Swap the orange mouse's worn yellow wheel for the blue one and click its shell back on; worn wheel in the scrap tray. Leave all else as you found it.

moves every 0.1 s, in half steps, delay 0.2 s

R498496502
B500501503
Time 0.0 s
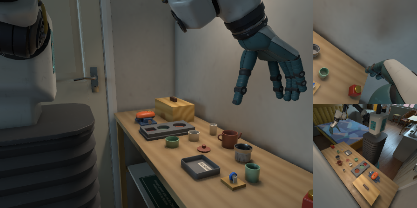C513 R551524359500600500594500534096t515488623i521606624m504606625r487607622l472604602e474444298

B498505510
B496510520
B495515530
B493519539
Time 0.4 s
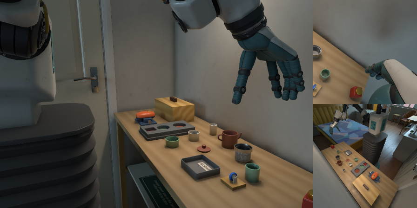C513 R551524362500600500593500536096t515488623i521606624m504606625r487607622l472604602e474444299

B491523548
B489527557
B488530563
B487532568
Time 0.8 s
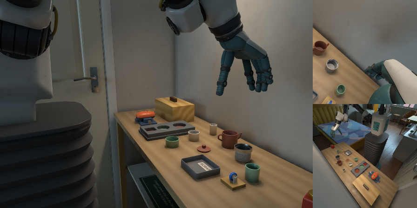C513 R547524387500600500588500548096t515488623i521606624m504606625r487607622l472604602e479443313

B486534573
B484537578
B484538580
B484538581
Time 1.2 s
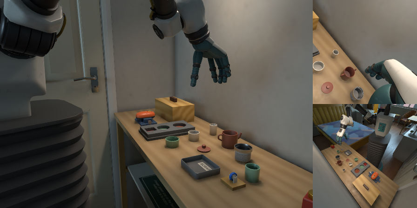C513 R535524427500600500576500565096t515488623i521606624m504606625r487607622l472604602e484443339

B484537580
B484537579
B484537578
B485535573
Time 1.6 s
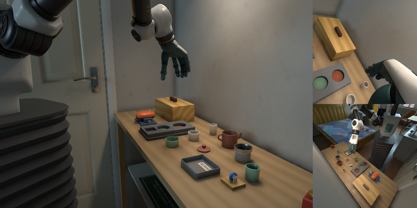C513 R511524469500600500558500581096t515488623i521606624m504606625r487607622l472604602e482444371

B487532567
R498498498 B488529562
B490526555
B491522547
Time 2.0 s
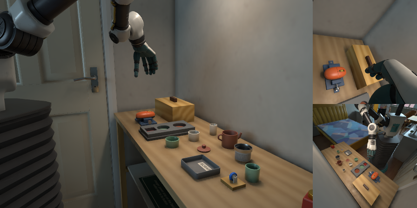C513 R481524499500600500539500592096t515488623i521606624m504606625r487607622l472604602e474444398

B493517537
B495513529
B497509518
B499505509
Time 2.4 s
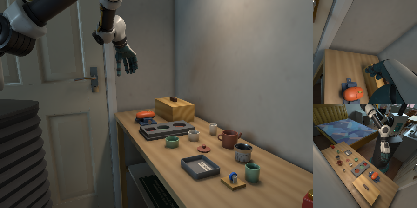C513 R460524515500600500527500596096t515488623i521606624m504606625r487607622l472604602e466444415

hold
hold
hold
hold
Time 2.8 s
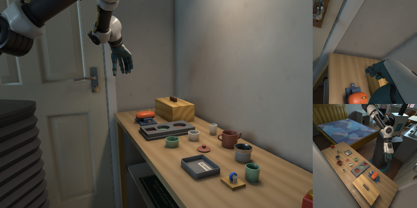C513 R456524517500600500524500597096t515488623i521606624m504606625r487607622l472604602e464444419

hold
hold
R502496500
R511492502502500498500
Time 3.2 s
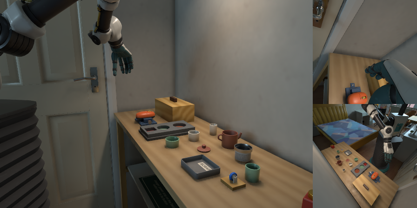C513 R456524517500600500524500597096t515488623i521606624m504606625r487607622l472604602e464444419

R521486502505500495500
R529480502507502495500
R539476502507502493500
R547474501506502491500
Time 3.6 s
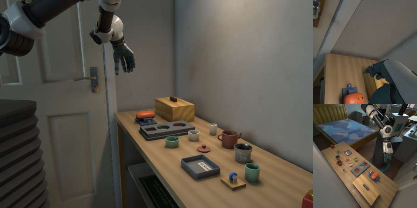C513 R460523518502600502525498597096t515488623i521606624m504606625r487607622l472604602e465445418

R555474499508502490500
R565472497508502490500
R570474492508502488500
R573478489506504489500
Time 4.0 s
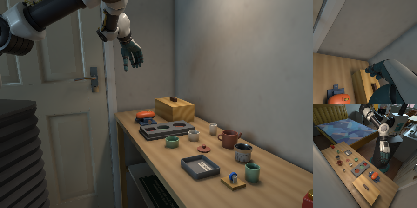C513 R471518518508599507526491596096t515488623i521606624m504606625r487607622l472604602e468452412

R576484485504504489500
R576490483504504489500
R573500479502504491500
R571510478499502494500
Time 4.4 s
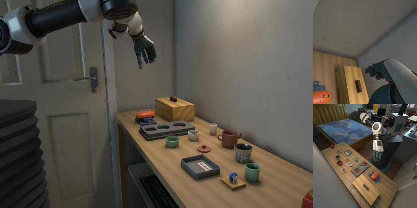C513 R488514516516598511527485595096t515488623i521606624m504606625r487607622l472604602e473465406

R565520479497500495500
R556530483495498497500e502596508
R544540487494496499500e498592519
R535548491492492502500
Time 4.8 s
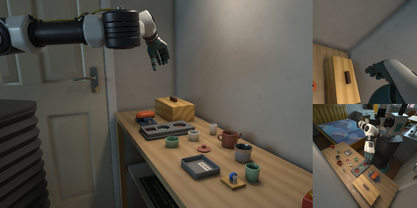C513 R503518511520597510527484595096t515488623i521606624m504606625r487607622l472604602e475486404

R522556498491488504500
R509562504491486506500
R494562511491482506500
R483560518491478506500
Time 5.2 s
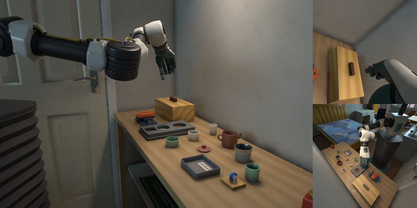C513 R510529509516598506521491597096t515488623i521606624m504606625r487607622l472604602e474506409

R473560526491476508500
R464556532491474508500
R456550535493472507500
R450544537495472507500
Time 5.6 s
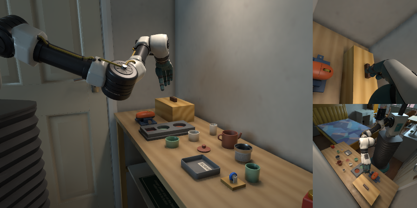C513 R506543514510599502505497600096t515488623i521606624m504606625r487607622l472604602e469521420

R448536537497474507500
R448528535497474507500
R451522532499474506500
R453518530499478506500
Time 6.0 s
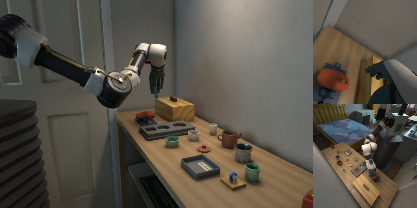C513 R496553522505600500485501599096t515488623i521606624m504606625r487607622l472604602e462531433

R460512524499482504500
R467508519500486502500
R474504513500488502500
R483500507
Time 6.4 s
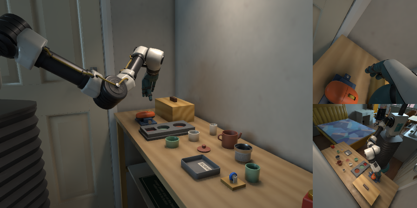C513 R487557528501600499470501595096t515488623i521606624m504606625r487607622l472604602e457535442

hold
R496496499500498500500
R498496498
hold
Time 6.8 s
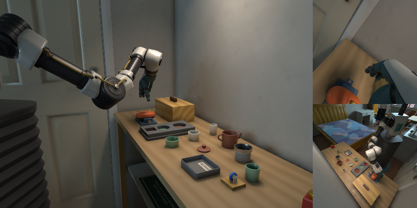C513 R485558530500600500466500594096t515488623i521606624m504606625r487607622l472604602e455536445

hold
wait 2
R495492497
hold
hold
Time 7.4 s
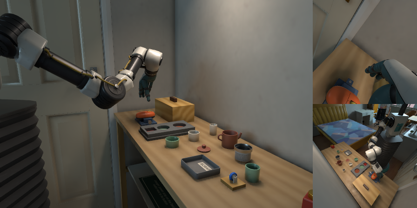C513 R485557530500600500465500594096t515488623i521606624m504606625r487607622l472604602e455535445

hold
R498512498t500511501i500489501m500488500r500488500l500491504
R498530498
R497554496t500512501i500489500m500488500r500489500l500494503
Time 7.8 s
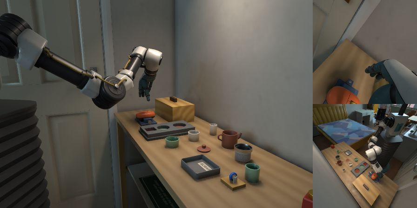C513 R485557530500600500465500594096t515488623i521605624m504606625r487606622l472604602e455535445

R497566496t500505500i500496500m500495500l501496502
R497570496t500505500m500499500r500497500
R498558498t500515500i500493501m500496500
R498544498t500505500i500497500m500498500
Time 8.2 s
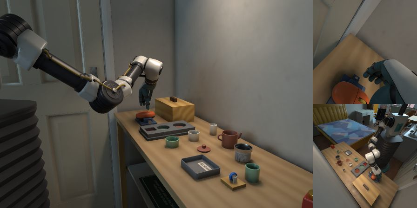C513 R485570529500600499465500594075t515502625i521592625m504592625r488593622l472594607e453539444

R498530498t500496500i500501500m500499500
R498514498t500492500
Ri500502500
hold
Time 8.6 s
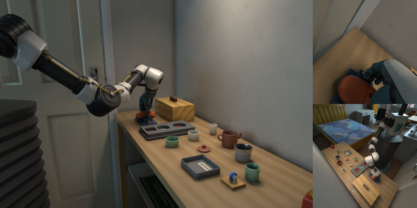C513 R485579529500600500465500594069t515506625i521590626m504590625r488592622l473593608e451542443

hold
Rt500504500i500497500m500495500r500495500l500491502
hold
Ri500497500m500495500r500495500l500493501
Rt500503500i500497500m500495500r500495500l500496500
Rt500503500i500497500m500495500r500495500l500497500
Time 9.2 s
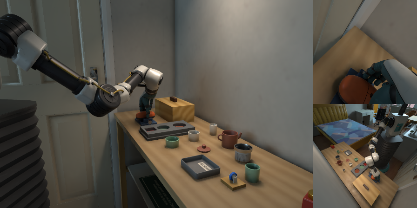C513 R485579529500600500465500594067t515506625i521589626m504587625r488588622l473586609e450542443

Rt500503500i500497500m500495500r500495500l500496500
Rt500503500i500497500m500495500r500495500l500496500
Rt500504500i500497500m500499500r500495500
Rt500504500i500496500m500501500r500495500l500497500
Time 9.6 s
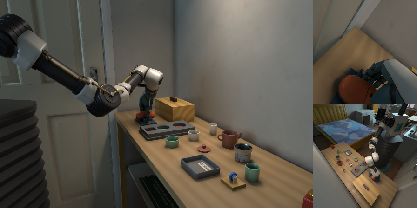C513 R485579529500600500465500594059t515509625i521585626m504581625r488582622l473581610e450542443

Rt500504500i500496500m500501500r500495500l500496500
Rt500499500i500496500r500500499
Rt500501500i500500499m500499500r500499500l500502500
Rt501520497i500491499m500494499r500497499
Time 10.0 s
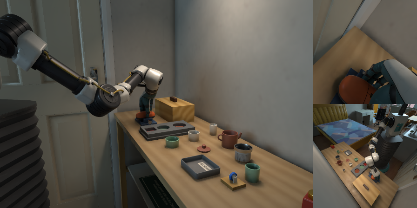C513 R485579530500600500465500594054t515512625i521581626m504581626r488578622l473576609e450542443

Rt503539489i500480496m500489497r500495499
Rt505551481i499472494m500485496r500492499
Rt505549481
R498490498t505550480i499470493m500482496r501492499l500497500
R498484498i500470492
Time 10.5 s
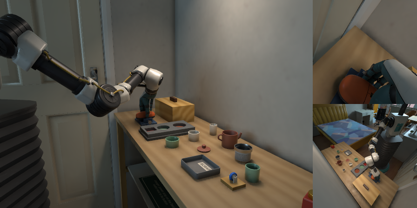C513 R485579529500600500465500594049t515516624i521580625m504580625r487578621l473578610e450542443

R498470500
R498454498502502500500t505550479m501482495
R495448497
R497458496
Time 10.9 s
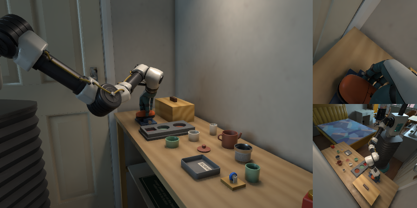C513 R485576530500600500465500594049t516516625i522580625m503580626r488577622l473575610e451542443

R498468500
hold
hold
hold
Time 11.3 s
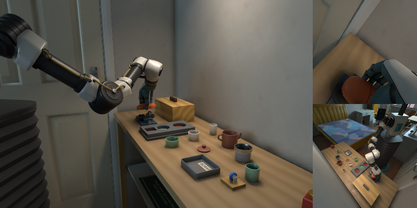C513 R485569529500600500466500594049t517516625i522579625m504579625r488578622l473575610e453539443

hold
R496478501500502500500t500544484i498475494m501485496
R493466507500506500500t499537488i498478496m501487497r501494499
R483476528500516498500t498533491i499481497m501489498
R471500549500528500500t498530492i499482497m501490498r501495499
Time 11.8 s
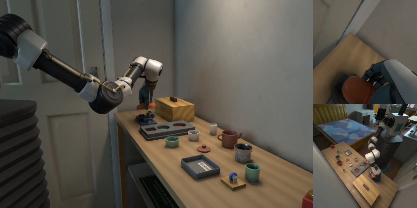C513 R484568530499600500466500594049t517516625i522579625m504579625r487578622l473575610e453539443

R462514563500534500500t499529493i499483497
R460518565500538500500t499527494i499485498m501491498r500495499
R460518567500538498500t499526495
R462518567502538498500t499525495i499486498r500496499
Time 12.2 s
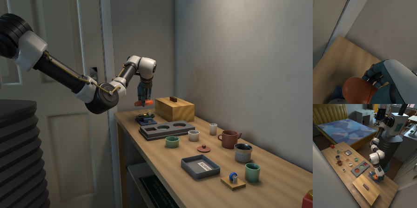C513 R480567539499600500483500599050t515515624i521579625m504579626r488578622l473575610e446542451

R464518564502538498500t500525495i499487498m500492498
R462520565500538500500i499488498
R460520567500538500500r501496500
R464524562500536498500t501525495
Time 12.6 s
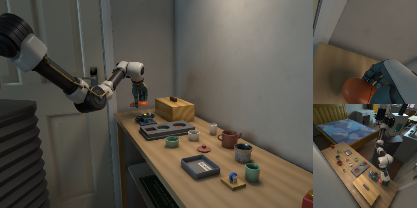C513 R473572553500600500511500599050t514514624i521578625m504579625r487578621l473575610e432545463

R472544544502526498500
R483560526502516498500
R493556507
R498536500
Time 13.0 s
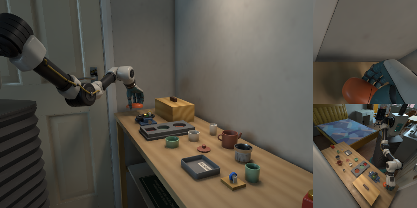C513 R466578566500600500535500594050t514514624i521579625m504579625r488578622l473575610e420542474

R498516498t501524496m501493499
R496502499
hold
hold
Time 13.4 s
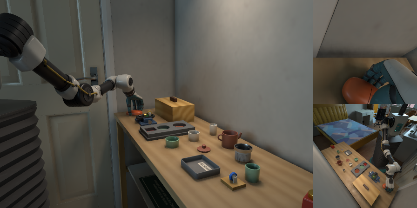C513 R465587567500600500538500593050t514514624i521579625m504579625r488578622l473575610e419542474

Rt501518497i499491499m500494499r500497500
Rt500506500i500497500m500498500r500499500
Rt500499500i500501500m500501500r500501500l500501500
Rt500497500i500503500m500504500r500504500l500504500
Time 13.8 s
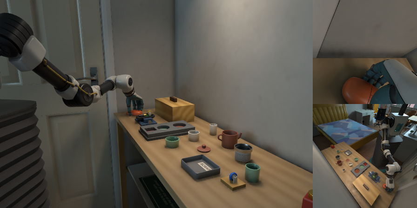C513 R465587567500600500538500593050t514514624i521579625m504579625r487578622l473575610e418542474

Rt500496500i500505500m500506500r500506500l500506500
Rt500488500i500512500m500513500r500512500l500513499
Rt500491500i500509500m500514500l500511499
Rt501496500m500512500
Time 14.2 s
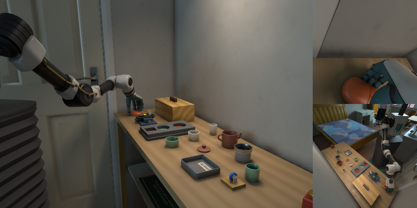C513 R465587567500600500538500593059t514509625i521583626m504584625r487583622l472580610e418542474

Rm500507499l501503500
R498484498m500503499
R498470498m500499500l500501500
R500454498m500494501l499502499
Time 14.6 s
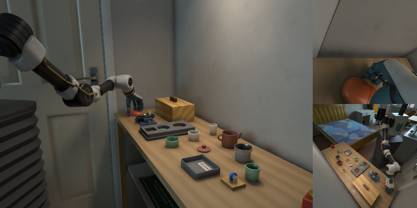C513 R465587567500600500538500593077t515502625i521591626m504598625r487592622l473591608e418542474

R498446498m500494501
R498448498m500495500
R498462498
R498478498
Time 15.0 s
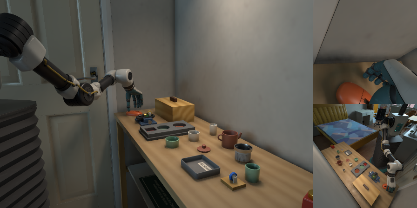C513 R465578567500600500538500593074t515503625i521591626m504592626r487592622l473590609e419542474

hold
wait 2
Ri500501500m500499500
Rt500497500i499505500m500488498r500493499l500502499
Rt500491500i496510500m501468483r500474491l502484502
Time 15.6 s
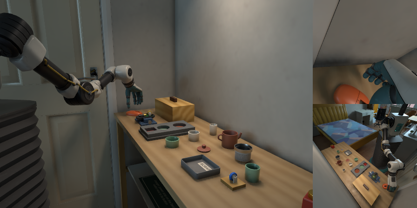C513 R465575567500600500538500593073t515503625i521591626m504591625r487592622l473590609e419541475

Rt500488499i495512499m502457461r502455470l506457489
Rt500489498i496508498m502470456r503459451l506452463
Rm501488470l502472450
Rr501495480l500496464
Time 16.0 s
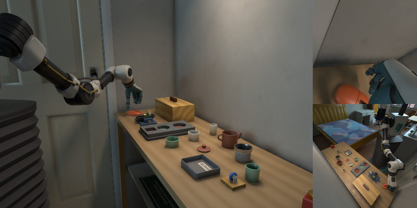C513 R465575567500600500538500593069t515492624i517603625m505549596r488551601l478553607e419541475

Rm500499496l499504487
Rr500501495l501501496
R500488498t500512502i499488501
R500472498
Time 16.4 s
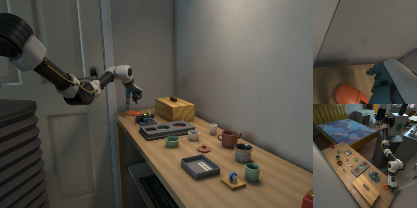C513 R465575567500600500538500593071t515488623i516603625m506544575r490540570l478539561e419541475

R503452493500504500500t500514501i500488500l500500499
R509440482500512500500t500510500i500490500
R520448467498522500500t500509500i500489500
R530472455496530503500t500510500i500489500
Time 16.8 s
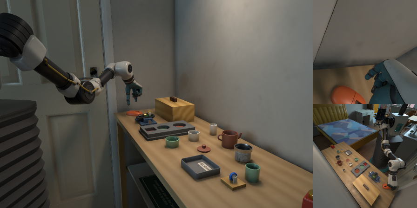C513 R466569566500600500540500592049t515502625i515589626m506543575r490540566l479539560e420540476

R534490448496534503500t500509500i500489500
R534498448496534503500t500508500i500495500
R536496446496534503500t500508500i500495500
R534496448496534503500t500502499i500493499
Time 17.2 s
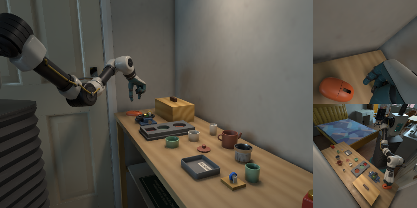C513 R472564557498600499559502581031t515514625i515575626m506543574r490540566l479539559e422542473

R536496448498536502500t501518496i502477494m500500498r500500498l500500498
R534498448496536503500t500505499i500495499m500501500r500500499l501500500
R534498446496534503500t501518496i502488496m500500498r500500498l500500499
R534498448496534503500t500494502i499512503m500500501r500500501l500500501
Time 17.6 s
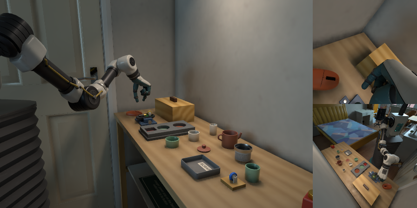C513 R480564546496600498577505563010t516526623i516560623m506543573r490540565l479539558e426545467

R534498448496534501500
R533500451496532501500t499490502
R523512463498524502500
R510524480498514502500
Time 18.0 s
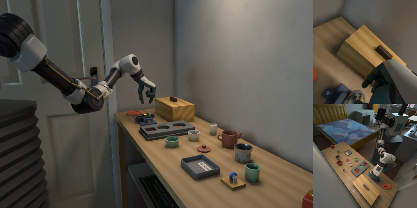C513 R488564535493600497590507542017t516524624i515569625m506543574r490540566l479539559e431546463

R502524491
R498512498
hold
hold
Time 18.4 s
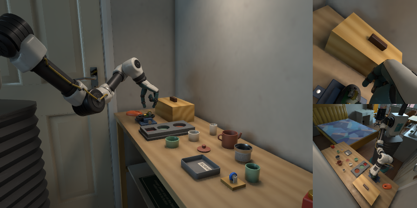C513 R490569531491600497594509533020t515522624i515571626m506543574r490540566l479539559e433547460

hold
R498512498
R498528500
R498534498
R500526498
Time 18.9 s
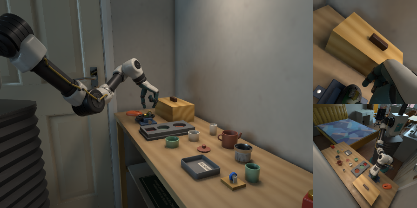C513 R490570531492600497594509534020t515522624i515571626m506543574r490540566l479539559e432548459

R498512498
R498502498
hold
hold
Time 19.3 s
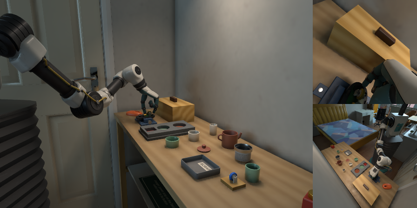C513 R490577532491600497594509534020t515522624i515571626m506543574r490540566l479539559e431549458

Rt500506500i500494500
hold
Rt500506500i500494500
Rt500505500i500494500
Rt500505500i500494500
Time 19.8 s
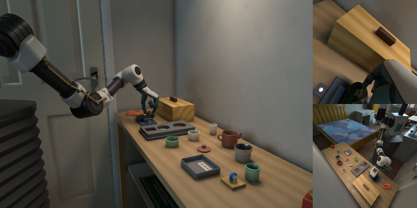C513 R490577531492600497594509534014t515526625i515567626m506543574r490540566l479539559e431549458

Rt500504500i500499499
Rt500504499i501494498
Rt500505498i501492498m500500497r500500497l500500498
R498494498
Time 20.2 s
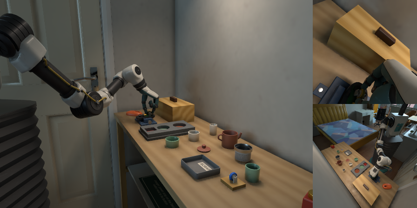C513 R490577532492600497594509534009t515529625i515564626m506543574r490540566l479539559e431549458

R498482498t500506498i501492498m500500497r500500497l501500497
R498464498m500500497r500500497
R497436496m500500497r500500497l501501498
R494418491
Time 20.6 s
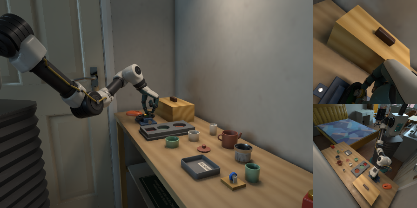C513 R490576531491600496594509534009t515529624i515562626m506544571r490540563l479539557e431549458

R484432462500498500500m500500497r500501498l500501498
R477460435500496500500
R476486431
R482496449500498500500
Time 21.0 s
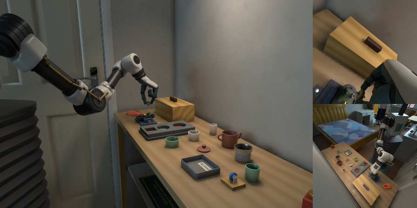C513 R489562529492600497594509534009t515529624i515562626m506544568r490540560l479540555e434547458

R489502474
hold
hold
hold
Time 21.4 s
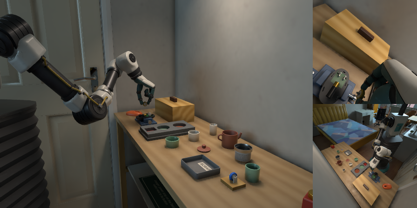C513 R486561518492600497593508536009t515529624i515562626m506544567r491541559l479540554e437552447

B500500499
B499499493
B497496480
B494493466
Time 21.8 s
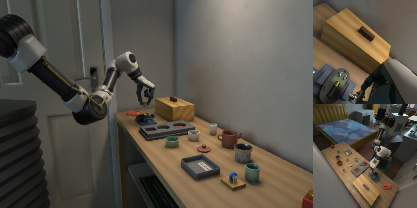C513 R486562518492600497593509536009t515529624i515562626m506544567r491541559l479540554e437551447

B492491453
B490490442
B489489434
B488488429
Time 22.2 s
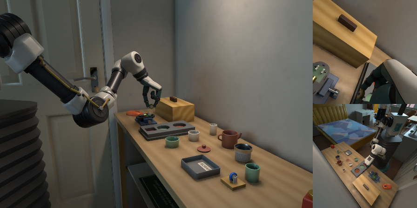C513 R496562502492600497596509527009t515529624i516562626m506544567r491541559l479540554e441551436

B487487425
B487487426
Rt502507499i501494499r499501499 B488487430
B490488436
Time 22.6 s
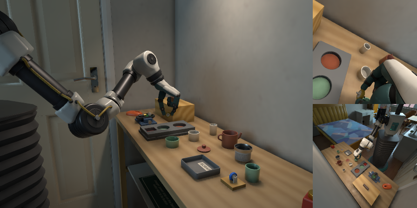C513 R513562463491600499599509506009t515529624i515562626m506544567r491541559l479540554e445551410

B491490445
B492493455
B495495468
B497497482
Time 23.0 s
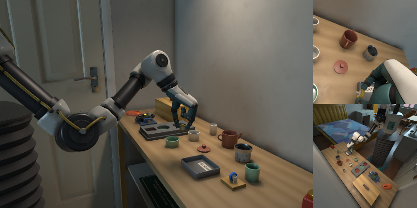C513 R521562424491600501599509487009t516530625i516562626m506544566r490542559l479540554e444551385

hold
hold
hold
hold
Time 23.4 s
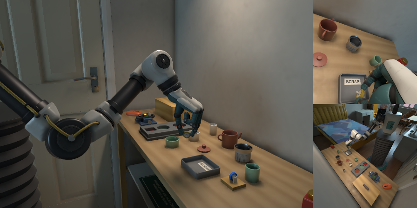C513 R522562411491600502598509480009t516530625i516562626m506544566r490542559l479540554e443552378

hold
hold
hold
Rt500506498
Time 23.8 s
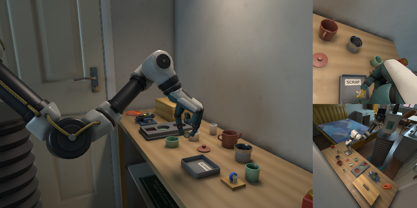C513 R522562411491600501598509481009t516530625i516562626m506544566r490542559l479540554e443551378

hold
hold
R505512495500500498500
R516530489499498494500
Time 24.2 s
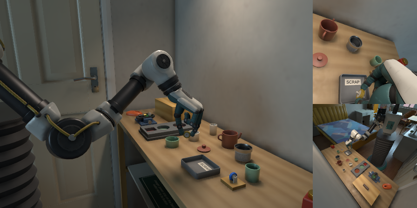C513 R522562411491600501598509481009t516529624i516562626m506544566r490542559l479540554e443551378

R527550480498496492500
R534560475500496490500
R530556478500496490500
R521540484498496492500
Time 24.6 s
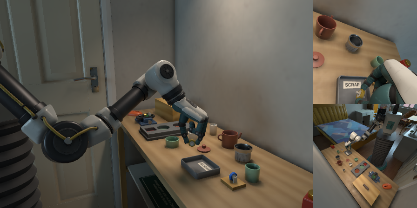C513 R526570408495600501598505482009t516529624i516562626m506544566r490542559l479540554e442553375

R511518492499498494500
hold
hold
R496496501
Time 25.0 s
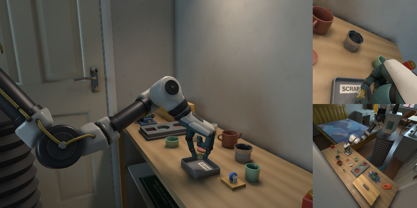C513 R531578405500600500599500484009t516529624i516562626m506544566r490542559l479540554e440554370

R496500501
R496512501
R496526501
R496530501
R498524500
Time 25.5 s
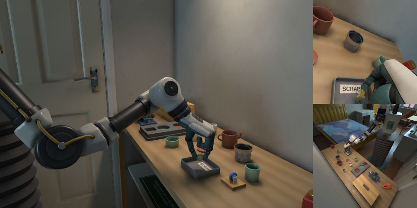C513 R531579405500600500599500484009t516529624i516562626m506544566r490542559l479540554e439554370

R498510500
R498502498
hold
hold
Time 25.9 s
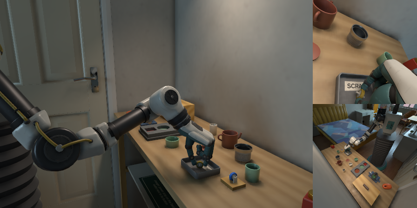C513 R531584405500600500599500484009t516529624i516562626m506544566r490542559l479540554e438555371

hold
Rt499505499i500495498
Rt500502500i500498500
Rt500499500i500501500
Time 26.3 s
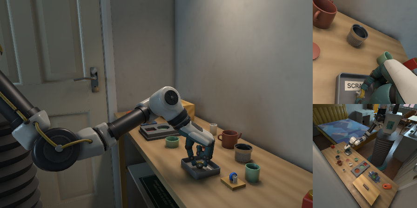C513 R531585405500600500599500484009t516529624i516562626m506544566r490542559l479540554e438555370

Rt501497500i500503500
Rt501495500i500505500
Rt500492500i500510499m500500502r500499503l500500502
Rt499496500i499507499m500501504r500499505
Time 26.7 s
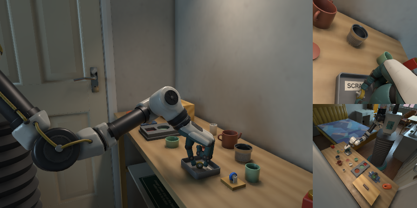C513 R531585405500600500599500484011t516528624i515564626m506544566r490542559l479540554e438555370

hold
Ri499500500m500500505r500500504l500500502
Ri500499500m500499504r500500502
Rr500500502l500500502
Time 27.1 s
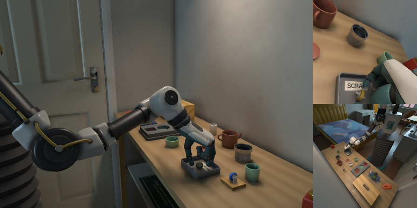C513 R531585405500600500599500484022t515522624i515573625m506544570r490541563l478540556e438555370

hold
Rm500500501
R496492501l500499501
R498478500
R500462498
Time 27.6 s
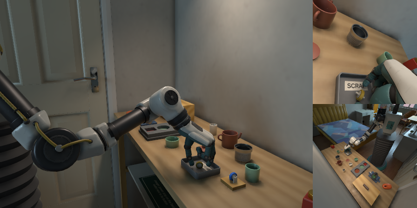C513 R531585405500600500599500484021t515522624i515572625m506543574r490541566l478540558e438555370

R510452488500490498500l501500501
R521452473501478496500
R533468459501470494500
R537486452501466494500
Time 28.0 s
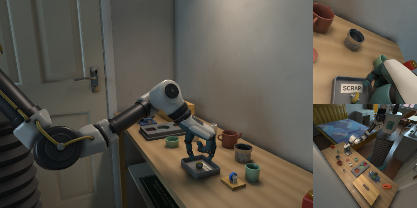C513 R532578404501600500599499487021t515522624i515572625m506543574r490541566l478539559e440554369

R539496449501464494500
R537496452502466491500
R536496454502466491500
R534498456501468494500
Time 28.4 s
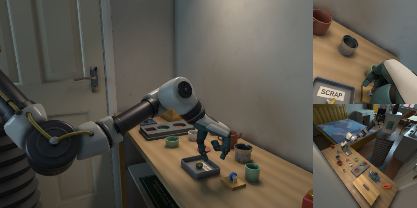C513 R540575395504600501599495511021t515522624i515572625m506543574r490541566l479540560e444546353

R528496466501474494500
R518496478501484496500
R506496489502492498500
hold
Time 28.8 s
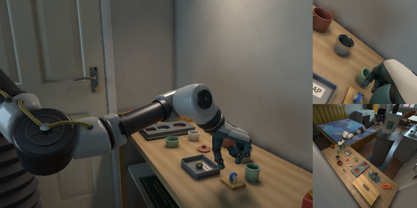C513 R548575386509600503594491533021t515522624i515572625m506543574r490541566l479540560e447538343

hold
hold
R498514502
R498530502
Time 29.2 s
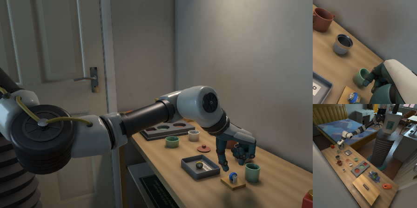C513 R549575385510599504593489536021t515522624i515572625m506543574r490541566l479540560e448537342

R498534502
R498526500
R496516501
hold
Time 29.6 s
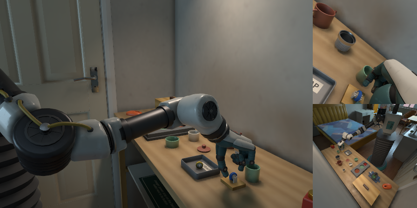C513 R549580385510599504593489536021t515522624i515572625m506543574r490541566l479540560e447539344

hold
hold
Rt500505500i500495500
hold
Rt500505500i500495500
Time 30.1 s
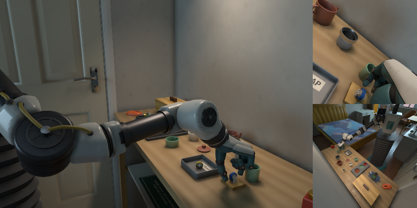C513 R549583385510599504593489536021t515522624i515572625m506543574r490541566l479540560e446541345

Rt500504500i500495500
Rt500504500i500495500
Rt500504500i501495500
R498496500t500501500i500498500
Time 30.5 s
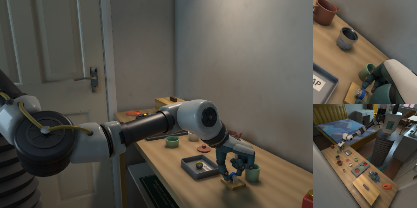C513 R549583385510599504593489536012t515528624i515566625m506543574r490541566l479540560e446541345

Rt500504498i501495498m500500499r500500499l500500499
R498488500t500505498i500494498m500500497r500500497l500500497
R498474500t501507498i501493498
R496450501i501494499m500500497r500500497l501500498
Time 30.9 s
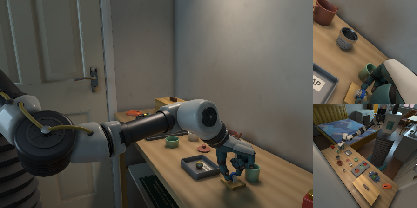C513 R549583385510599504593489536009t515529625i515564626m506543574r490541566l479540559e446540345

R495426503m500500497r500500497l501501498
R482418520500508500500t500507499m500500497l500500498
R462430546500520500500
R446454568498530500500t500506499m500500497r500501498l500500498
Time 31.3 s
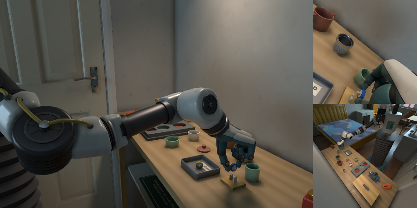C513 R549574385510599504593489536009t515530624i516563626m507544570r490540562l479540556e448537342

R439472580500536500500
R435482584500538500500
R439486580500536500500
R447488570500530502500
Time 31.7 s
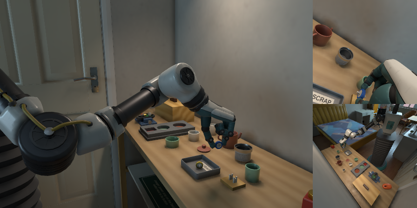C513 R539564397511599502598489517009t515530624i516563626m507544567r490541560l479540554e446543350

R459490551498522502500
R475492529498512500500
R488496513
hold
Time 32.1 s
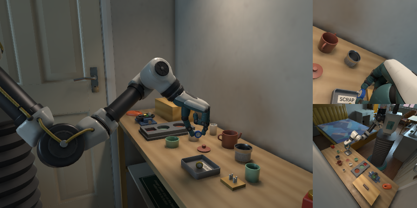C513 R529562411510599500599490495009t515530624i516563626m507544566r490541559l479540553e440554372

hold
hold
B500501503
B502502513
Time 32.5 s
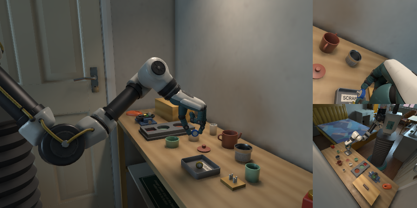C513 R528562413511599499599489494009t515530624i516563626m507544566r490541559l479540553e440554375

B504505527
B506507541
B507510553
Rt502506498 B509511563
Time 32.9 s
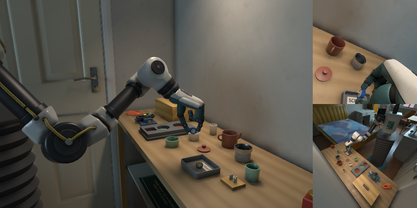C513 R527561421511599500599489498009t515530624i516563626m507544566r490541559l479540553e440554380

B509513570
B510513573
B510514574
B510513573
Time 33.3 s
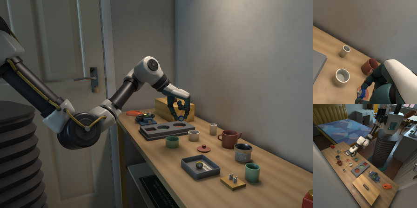C513 R520562458510599502598490516009t516530624i516563626m507544566r490541559l479540553e442554402

B509512568
B508511561
B506509550
B505507538
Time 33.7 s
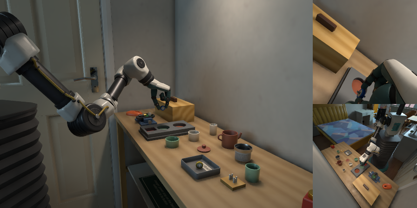C513 R504562499510599503593490536009t517530624i516563626m507544566r490541559l479540553e440554427

Rt499506499 B503504524
B502502511
hold
hold
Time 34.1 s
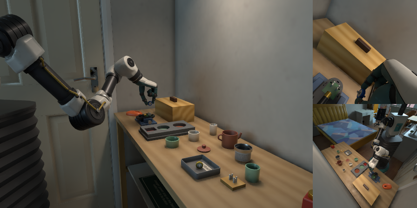C513 R491561520510599505588489547009t516530624i516563626m507544566r490541559l479540553e436554441

hold
hold
R498500509499504504500
R500506518496508509500
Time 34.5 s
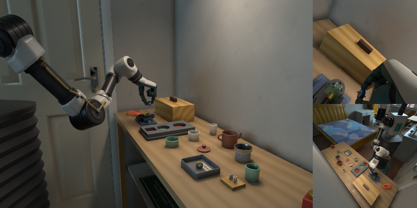C513 R490562520509599505587490547009t515530624i516563626m507544566r490541559l479540553e436554442

R500514531495512513500
R500520541493516518500
R498526543491516518500
R497530537491514516500
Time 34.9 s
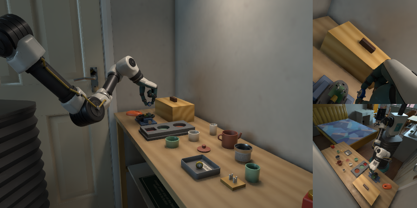C513 R490564524503600502590496543009t515530624i516563626m507544566r490541559l479540553e434552448

R498530521496510509500
R499526506
R498514498
hold
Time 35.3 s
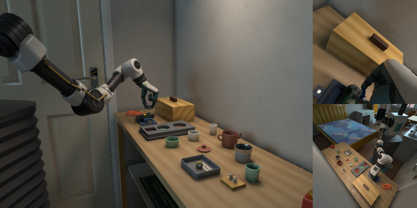C513 R490571532492600497594509534009t515530624i516563626m507544566r490541559l479540553e432547459

Rt501506499
hold
R498498498
R498504498
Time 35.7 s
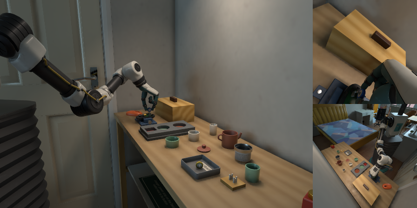C513 R490573532492600497594508533009t515530624i516563626m507544566r490541559l479540553e431548459

R498508498
R498510498
R498510498
R498510498
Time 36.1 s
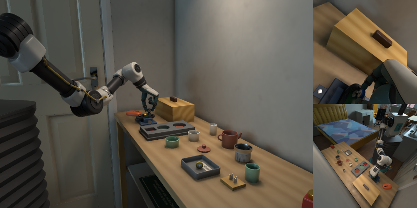C513 R490574532492600497594509533009t516530625i516563626m507544566r490541559l479540553e431548459

R498508498
R498504498
hold
hold
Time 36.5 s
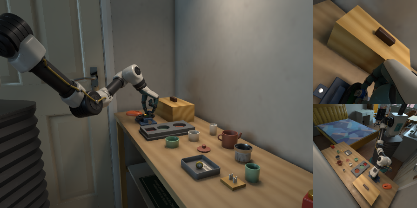C513 R490577532492600497594508533009t516530625i516563626m507544566r490541559l479540553e431548458

Rt500503499i500497499
Rt501500500i500499500
Rt500498500i500502500
Rt500495500i500504500
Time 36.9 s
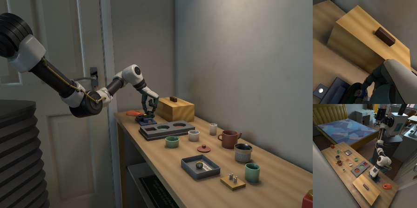C513 R490577532492600497594508533009t516530624i515563626m507544566r490541559l479540553e431548458

Rt500491500i500508499m500500502r500500502l500500502
Rt500491500m500500505r500500503l500499502
Rt500491500i500504500m500500506r500500503l501498503
Rm500500505r500500503l501499503
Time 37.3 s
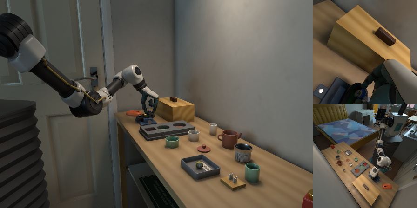C513 R490577532492600497594508533014t515527624i515568625m507544567r490541560l479540554e431548458

R495488497i500499500
R496470499r500500502l500500502
R498454498t500501501m499500501r500500502
R500450498t500503500l500500501
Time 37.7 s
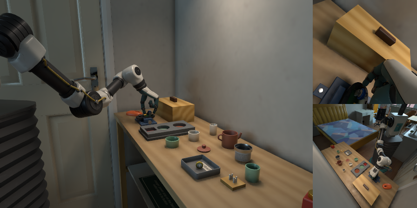C513 R490577532492600497594509533024t515519624i515572625m507543573r490541564l479539558e431549458

R498462498t500504500m500500501r500499501l500501501
R498478500
R498490498
hold
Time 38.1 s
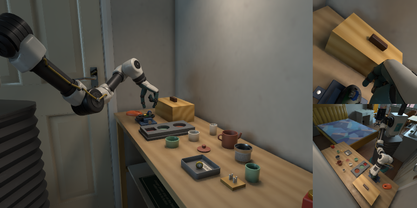C513 R490569532492600497594508533022t515521624i515571625m506543574r490541566l479539559e432547460

hold
R498508498
R498518498500498500500
R498530498
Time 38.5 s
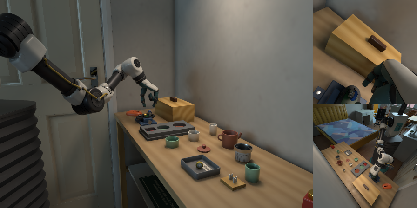C513 R490568532492600497594508533020t515522624i515571625m506543574r490540566l479539559e432546460

R498532498500498500500
R498528498500498500500
R498518498
R498508498
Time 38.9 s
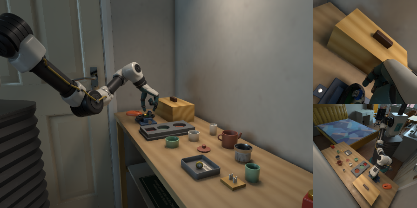C513 R490575532492600497593509535020t515522624i515571625m506543574r490540566l479539559e431548459

hold
hold
Rt500504500i500496500
hold
Rt500504500i500496500
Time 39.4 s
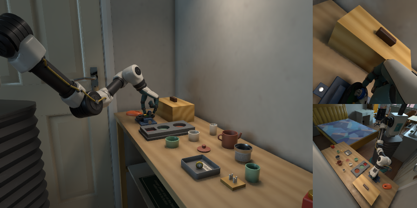C513 R490577532492600497593509535020t515522624i515571625m506543574r490540566l479539559e431549458

Rt500504500i500496500
Rt500504500i500496500
Rt500504500i500496500
Rt500504500i500496500
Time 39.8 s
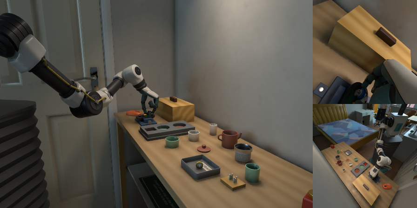C513 R490577532492600497593509535014t515526624i516567625m507543574r490540566l479539559e431549458

Rt499505500i499500500
hold
Rt500504499i501495499m500500499
Rt500505498i501492498m500500497r500500497l500500497
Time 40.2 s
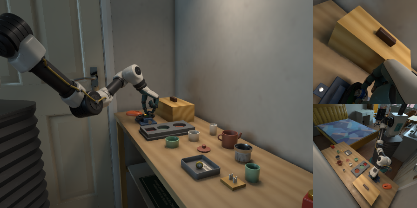C513 R490577532492600497593509535010t515529625i515565626m507543574r490540566l479539559e431548458

hold
Rt501506498i501493498m500500497r500500497
Rm500500497r500500497l501501498
R498496498i501494499m500500497l501501498
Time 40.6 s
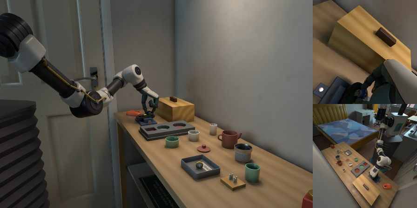C513 R490577532492600497593509535009t515530624i515563625m507543572r490540563l478539557e431548458

Rt500505499i500495499
Rt500501500i500498500m500500501r500500501l500499501
Rt500499500i500501500m500500502
Rt500497500i500503500
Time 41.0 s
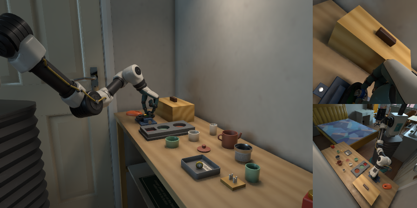C513 R490577532492600497593509535009t515530624i515563625m507544569r490540561l479540555e431548458

Rt500495500i500505500
Rt500493500i500507500m500500502r500500502l500500502
Rt500495500
Rt500498500m499500502r500500502
Rm499500502r500500502l500500502
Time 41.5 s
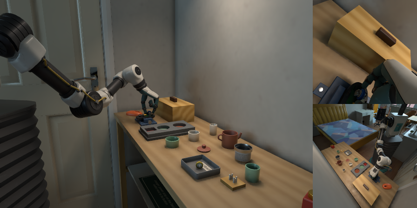C513 R490577532492600497593509535017t515524624i515568626m507544571r490540563l479539557e431549458

hold
R498494498m500500501
R498478498
R498460500
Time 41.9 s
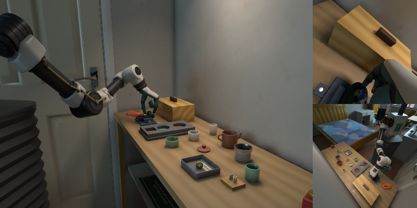C513 R490577532492600497593509535020t515522624i515571626m506543574r490540565l478539559e431549458

R498450500
R498454498
R497468496
hold
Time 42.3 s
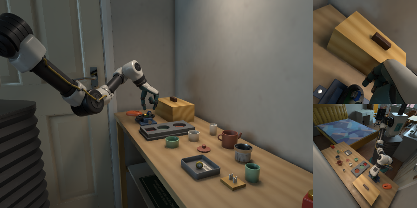C513 R490571532492600497593509535020t515522624i515572626m506543574r490540566l478539560e432547459

hold
hold
hold
hold
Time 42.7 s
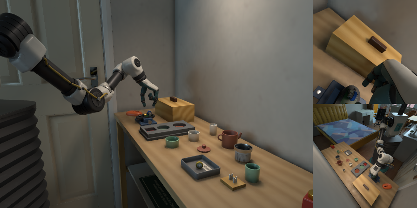C513 R490567532492600497593509535020t515522624i515572626m506543574r490540566l478539560e432546460

hold
hold
hold
Rt500496501i500505501m500500505
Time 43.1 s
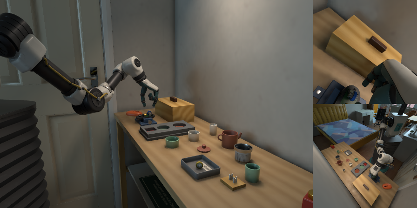C513 R490567532492600497593509535020t515522624i515572626m506543574r490540566l478539560e432546460

Rt500486502i502516502m499502520
Rt500475500i505526500m498523541
Rt500472498i505524498m498556544
Rt500479497i506517497m501556528
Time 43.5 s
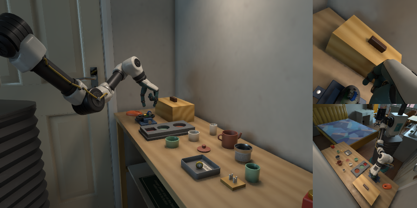C513 R490567532492600497593509535029t515517625i516579627m506543582r490540566l478539560e432546460

Rm502536507
Rt500497499m502515499
hold
hold
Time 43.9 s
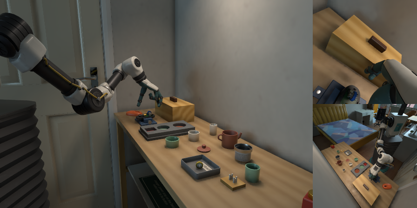C513 R490567532492600497593509535096t515488623i523605625m506600626r490540566l478539560e432546460

hold
hold
hold
R498480500t500512501i500493501m500493500
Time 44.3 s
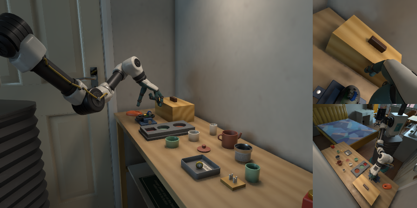C513 R490567532492600497593509535096t515488623i524605624m506606625r490540566l478539560e432546460

R496462503500498500500t500515501i500488501m500488500
R487458515502488500500t500508501i500488500m500488500
R474466532502478498500t500505500i500496500m500495500
R462482546502470498500t500502500
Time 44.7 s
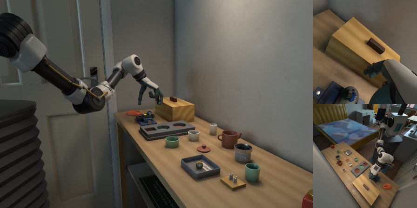C513 R490564532492600497593509535085t515498624i523597626m506599625r490540566l478539560e433545461

R459496551504466497500t500509500i500499500m500498500l501500499
R459504551504464497500t500501500m500497500l501500500
R459504551504464497500t500507500i500497500m500496500l500500499
R461502551504464497500t500497500i500499500m500499500l500500501
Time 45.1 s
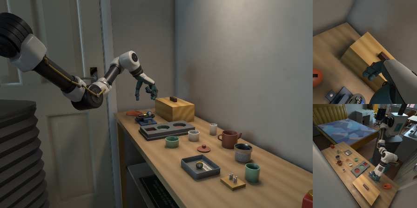C513 R484560541494600497584507553074t515504624i523593626m506594625r490540566l479539559e429543466

R459502551504462497500
R459504551504464497500
R459504551504464497500
R459510551505464495500
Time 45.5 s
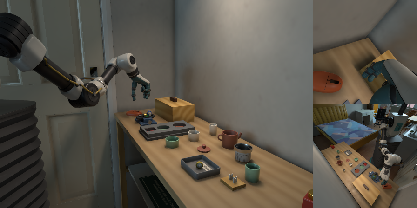C513 R476562552497600497567504574071t515505624i523590626m506591625r491540566l479539560e425542470

R461518549505466497500
R469544537504474497500
R482566522502484498500
R489566508500492500500
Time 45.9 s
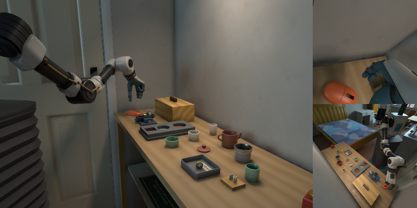C513 R468565563499600499545501589072t515503624i523590626m506591625r491540566l479539560e421539475

R496544501
R497522496502500500500
R497506496
hold
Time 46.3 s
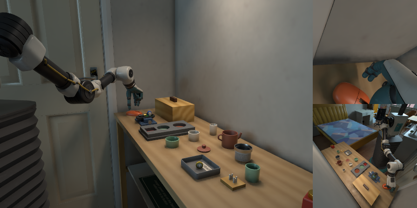C513 R466578567500600499538501592072t515503624i523590626m506591625r491540566l479539560e420540475

hold
hold
hold
hold
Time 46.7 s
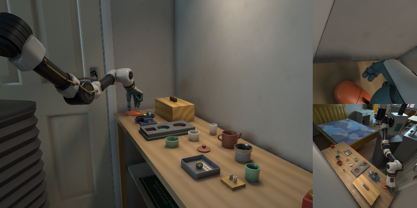C513 R466579566500600500538500592072t515503624i523590626m506591625r491540566l479539560e420540474

R498512498
R500530498
R500538498
R498530498
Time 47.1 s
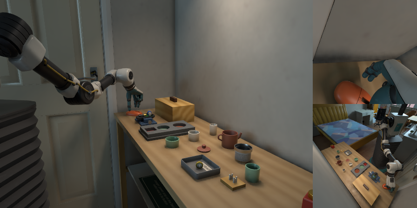C513 R466580567500600500538500592072t515503624i523590626m506591625r491540566l479539560e419540474

R498516498
hold
hold
hold
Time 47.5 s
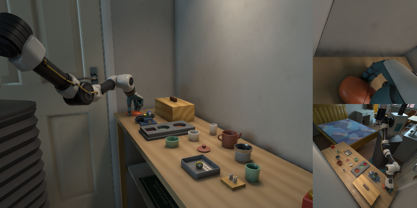C513 R466587566500600500538500592072t515503624i523590626m506591625r491540566l479539560e419541474

Rt500505500i500496500m500495500
hold
Ri500496500m500495500
Rt500504500i500496500m500495500
Rt500504500i500496500m500495500
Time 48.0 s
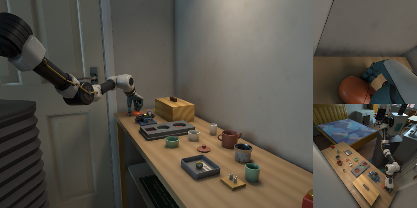C513 R466587566500600500538500592066t515507624i523587626m506587625r491540566l479539560e419541474

Rt500504500i500495500m500495500
Rt500504500i500496500m500495500
Rt500504500i500495500m500495500
Rt500499500i500495500m501500500
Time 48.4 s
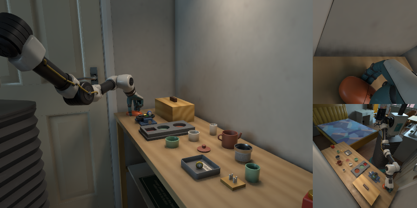C513 R466587566500600500538500592055t515511624i523582626m506581625r491540566l479539560e419541474

Rt499500500i501500500m500499500
Rt500509499i500498499m500496499l500500499
Rt501519498i499494499m500492498r500500497l500500497
R498492498t502523496i499490498m500489497l501500497
R498478498t502521497i499490499r500500497
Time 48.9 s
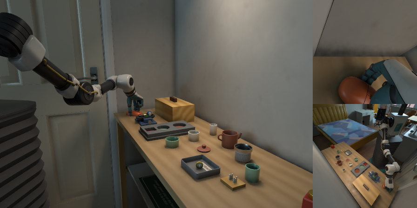C513 R466587566500600500538500592053t515511624i524579625m506579625r491540566l479539560e419541474

R497460496t502522496i499488498m499487497r500500497l501501497
R500434490500496500500i499488499
R506418480500490500500r500500497l500500498
R519430462500478500500r499500497l500500498
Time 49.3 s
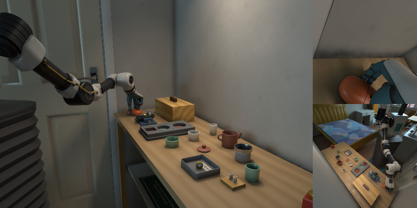C513 R466584566500600500538500592049t515514624i523578625m506578625r491540562l479540556e419541474

R527460443500468500500
R529480433500462500500t501522496r500501498l500501498
R529486433500460500500
R529488433498460500500
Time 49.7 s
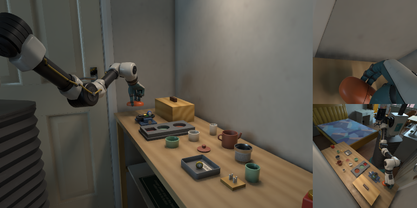C513 R470571559500600500525500597048t516514624i523578625m506578625r490540558l479540553e426542469

R529488433498462502500r499501499l500501499
R531488433500462502500
R531488433500462500500
R528490435500464500500t500522496r500502499l500500499
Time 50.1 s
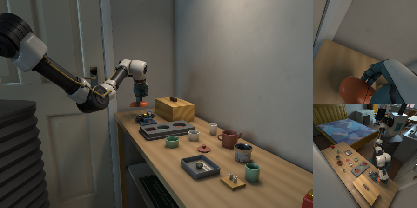C513 R476569545500600500497500600048t516514624i523578625m506577625r490541557l479541552e439544457

R525496442500466502500
R516512460500476502500
R508526480
R501522494
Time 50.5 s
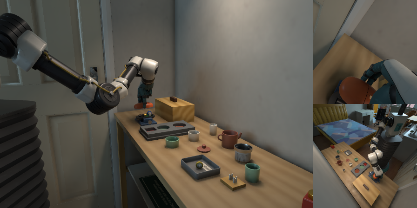C513 R483568532500600500470500595048t515514624i523577625m506578625r490543556l478542551e450540445

R498506498
hold
hold
R500504498498498500500
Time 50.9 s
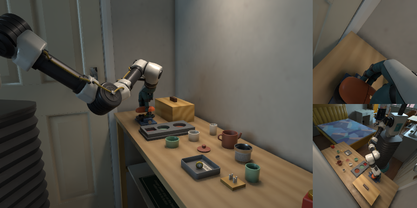C513 R484572530500600500466500594048t515514624i523577625m506578625r490543556l478542551e451541443

R500514498498498502500
R498520498
R498520498m501489497
R498518498
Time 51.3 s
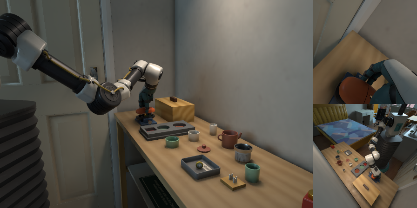C513 R484574530499600499465500594049t515513624i523578625m506578625r490543556l478542551e451540444

R498514498
hold
R498500498
hold
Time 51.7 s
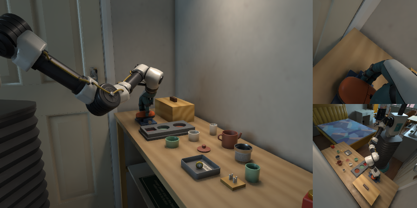C513 R484579530498600500465500594050t515513624i524578625m507578625r490543556l478542551e450542444

hold
R498510498498500500500t504536491i498483497m499482496r500500501l500500501
R498520498498500498500t506551481i498475493m498475491
R498528498496500499500t506552480i497474493m498475491
R498536498t506553479i497474493m499474491r500500499l501500500
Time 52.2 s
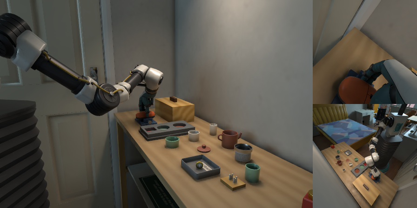C513 R484579530499600499465500594049t515513624i524577625m507578625r490543556l478542551e450541444

R498536498496500501500i498474493
R497532496
R497520496
R497506496498500502500
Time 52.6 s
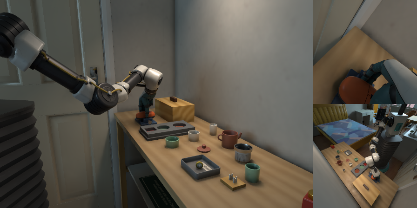C513 R484579530500600499465501594049t515513624i524577625m507577624r490543556l478542551e449541446

R497496496500500502500
R497490496
R497490496
hold
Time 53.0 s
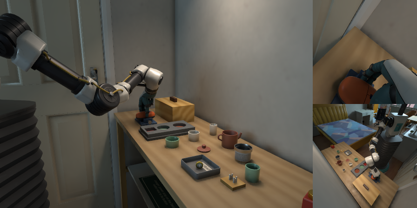C513 R484579530499600499465501594049t515514624i524577625m507577625r490543556l478542551e450542445

R495490497
hold
Rt503541488i498479496m499479494
Rt501515498i499493499m500493498
Rt500499500i500501500m500501500
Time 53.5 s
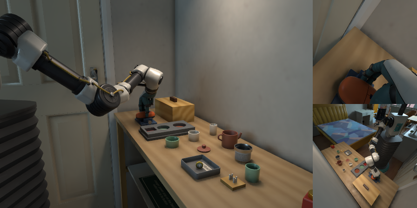C513 R484579530499600499465501594049t515514624i524577625m507578625r490543556l478542551e450542444

Rt500497500i500503500m500503500
R498492498t500495500i500504500m500504500
Rt501485499i500515500m500515500r500500503l500499501
Rt500489500i500512500m500512500r500499504l500498505
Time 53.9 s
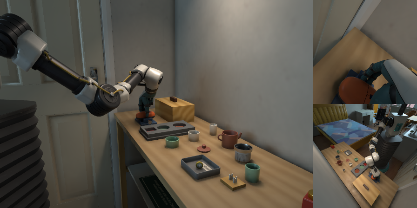C513 R484578530499600499465500594055t515511624i524580625m507581625r490543556l478542551e450542444

Rt500496500i500505500m499505500r500498507l500499504
R498494498t500502500r500499504l500499502
R498482498t500503500r500501503l500500502
R498468498r500500502
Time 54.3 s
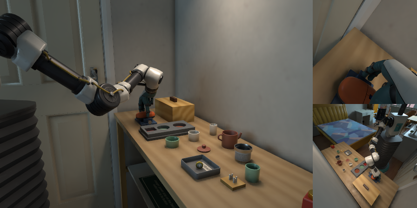C513 R484578530499600499465501594076t515500624i524592626m506592625r490541562l478540555e450541444

R495448497
R490432492r500499502l501500502
R478424484
R469426476500500502500
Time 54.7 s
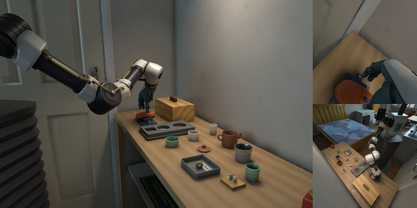C513 R484571529499600499465501594074t515502624i524591626m506591626r490541564l478540557e451540444

R463432471l500499501
R465438470
R471452475r500500501
R478466484
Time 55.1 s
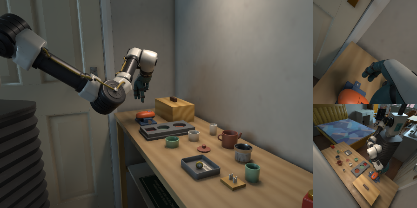C513 R478556524499600500465500594074t515502624i524591626m506591626r490541565l479539559e456538438

R488482492
hold
hold
R498496498
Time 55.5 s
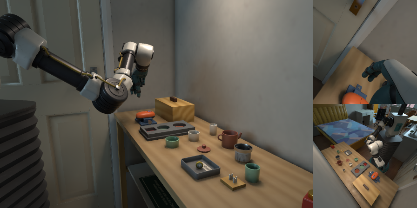C513 R474551522498600499465500594074t515502624i524591626m506591626r490541566l478539559e459536434

hold
hold
hold
hold
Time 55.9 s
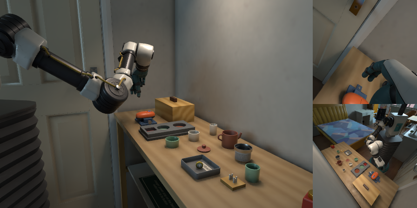C513 R474551522498600499465500594074t515502624i524591626m506591626r490541566l478539559e459536434

hold
hold
hold
hold
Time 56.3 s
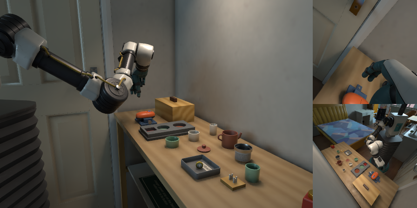C513 R474551522498600499465500594074t515502624i524591626m506591626r490541566l478539559e459536434

done
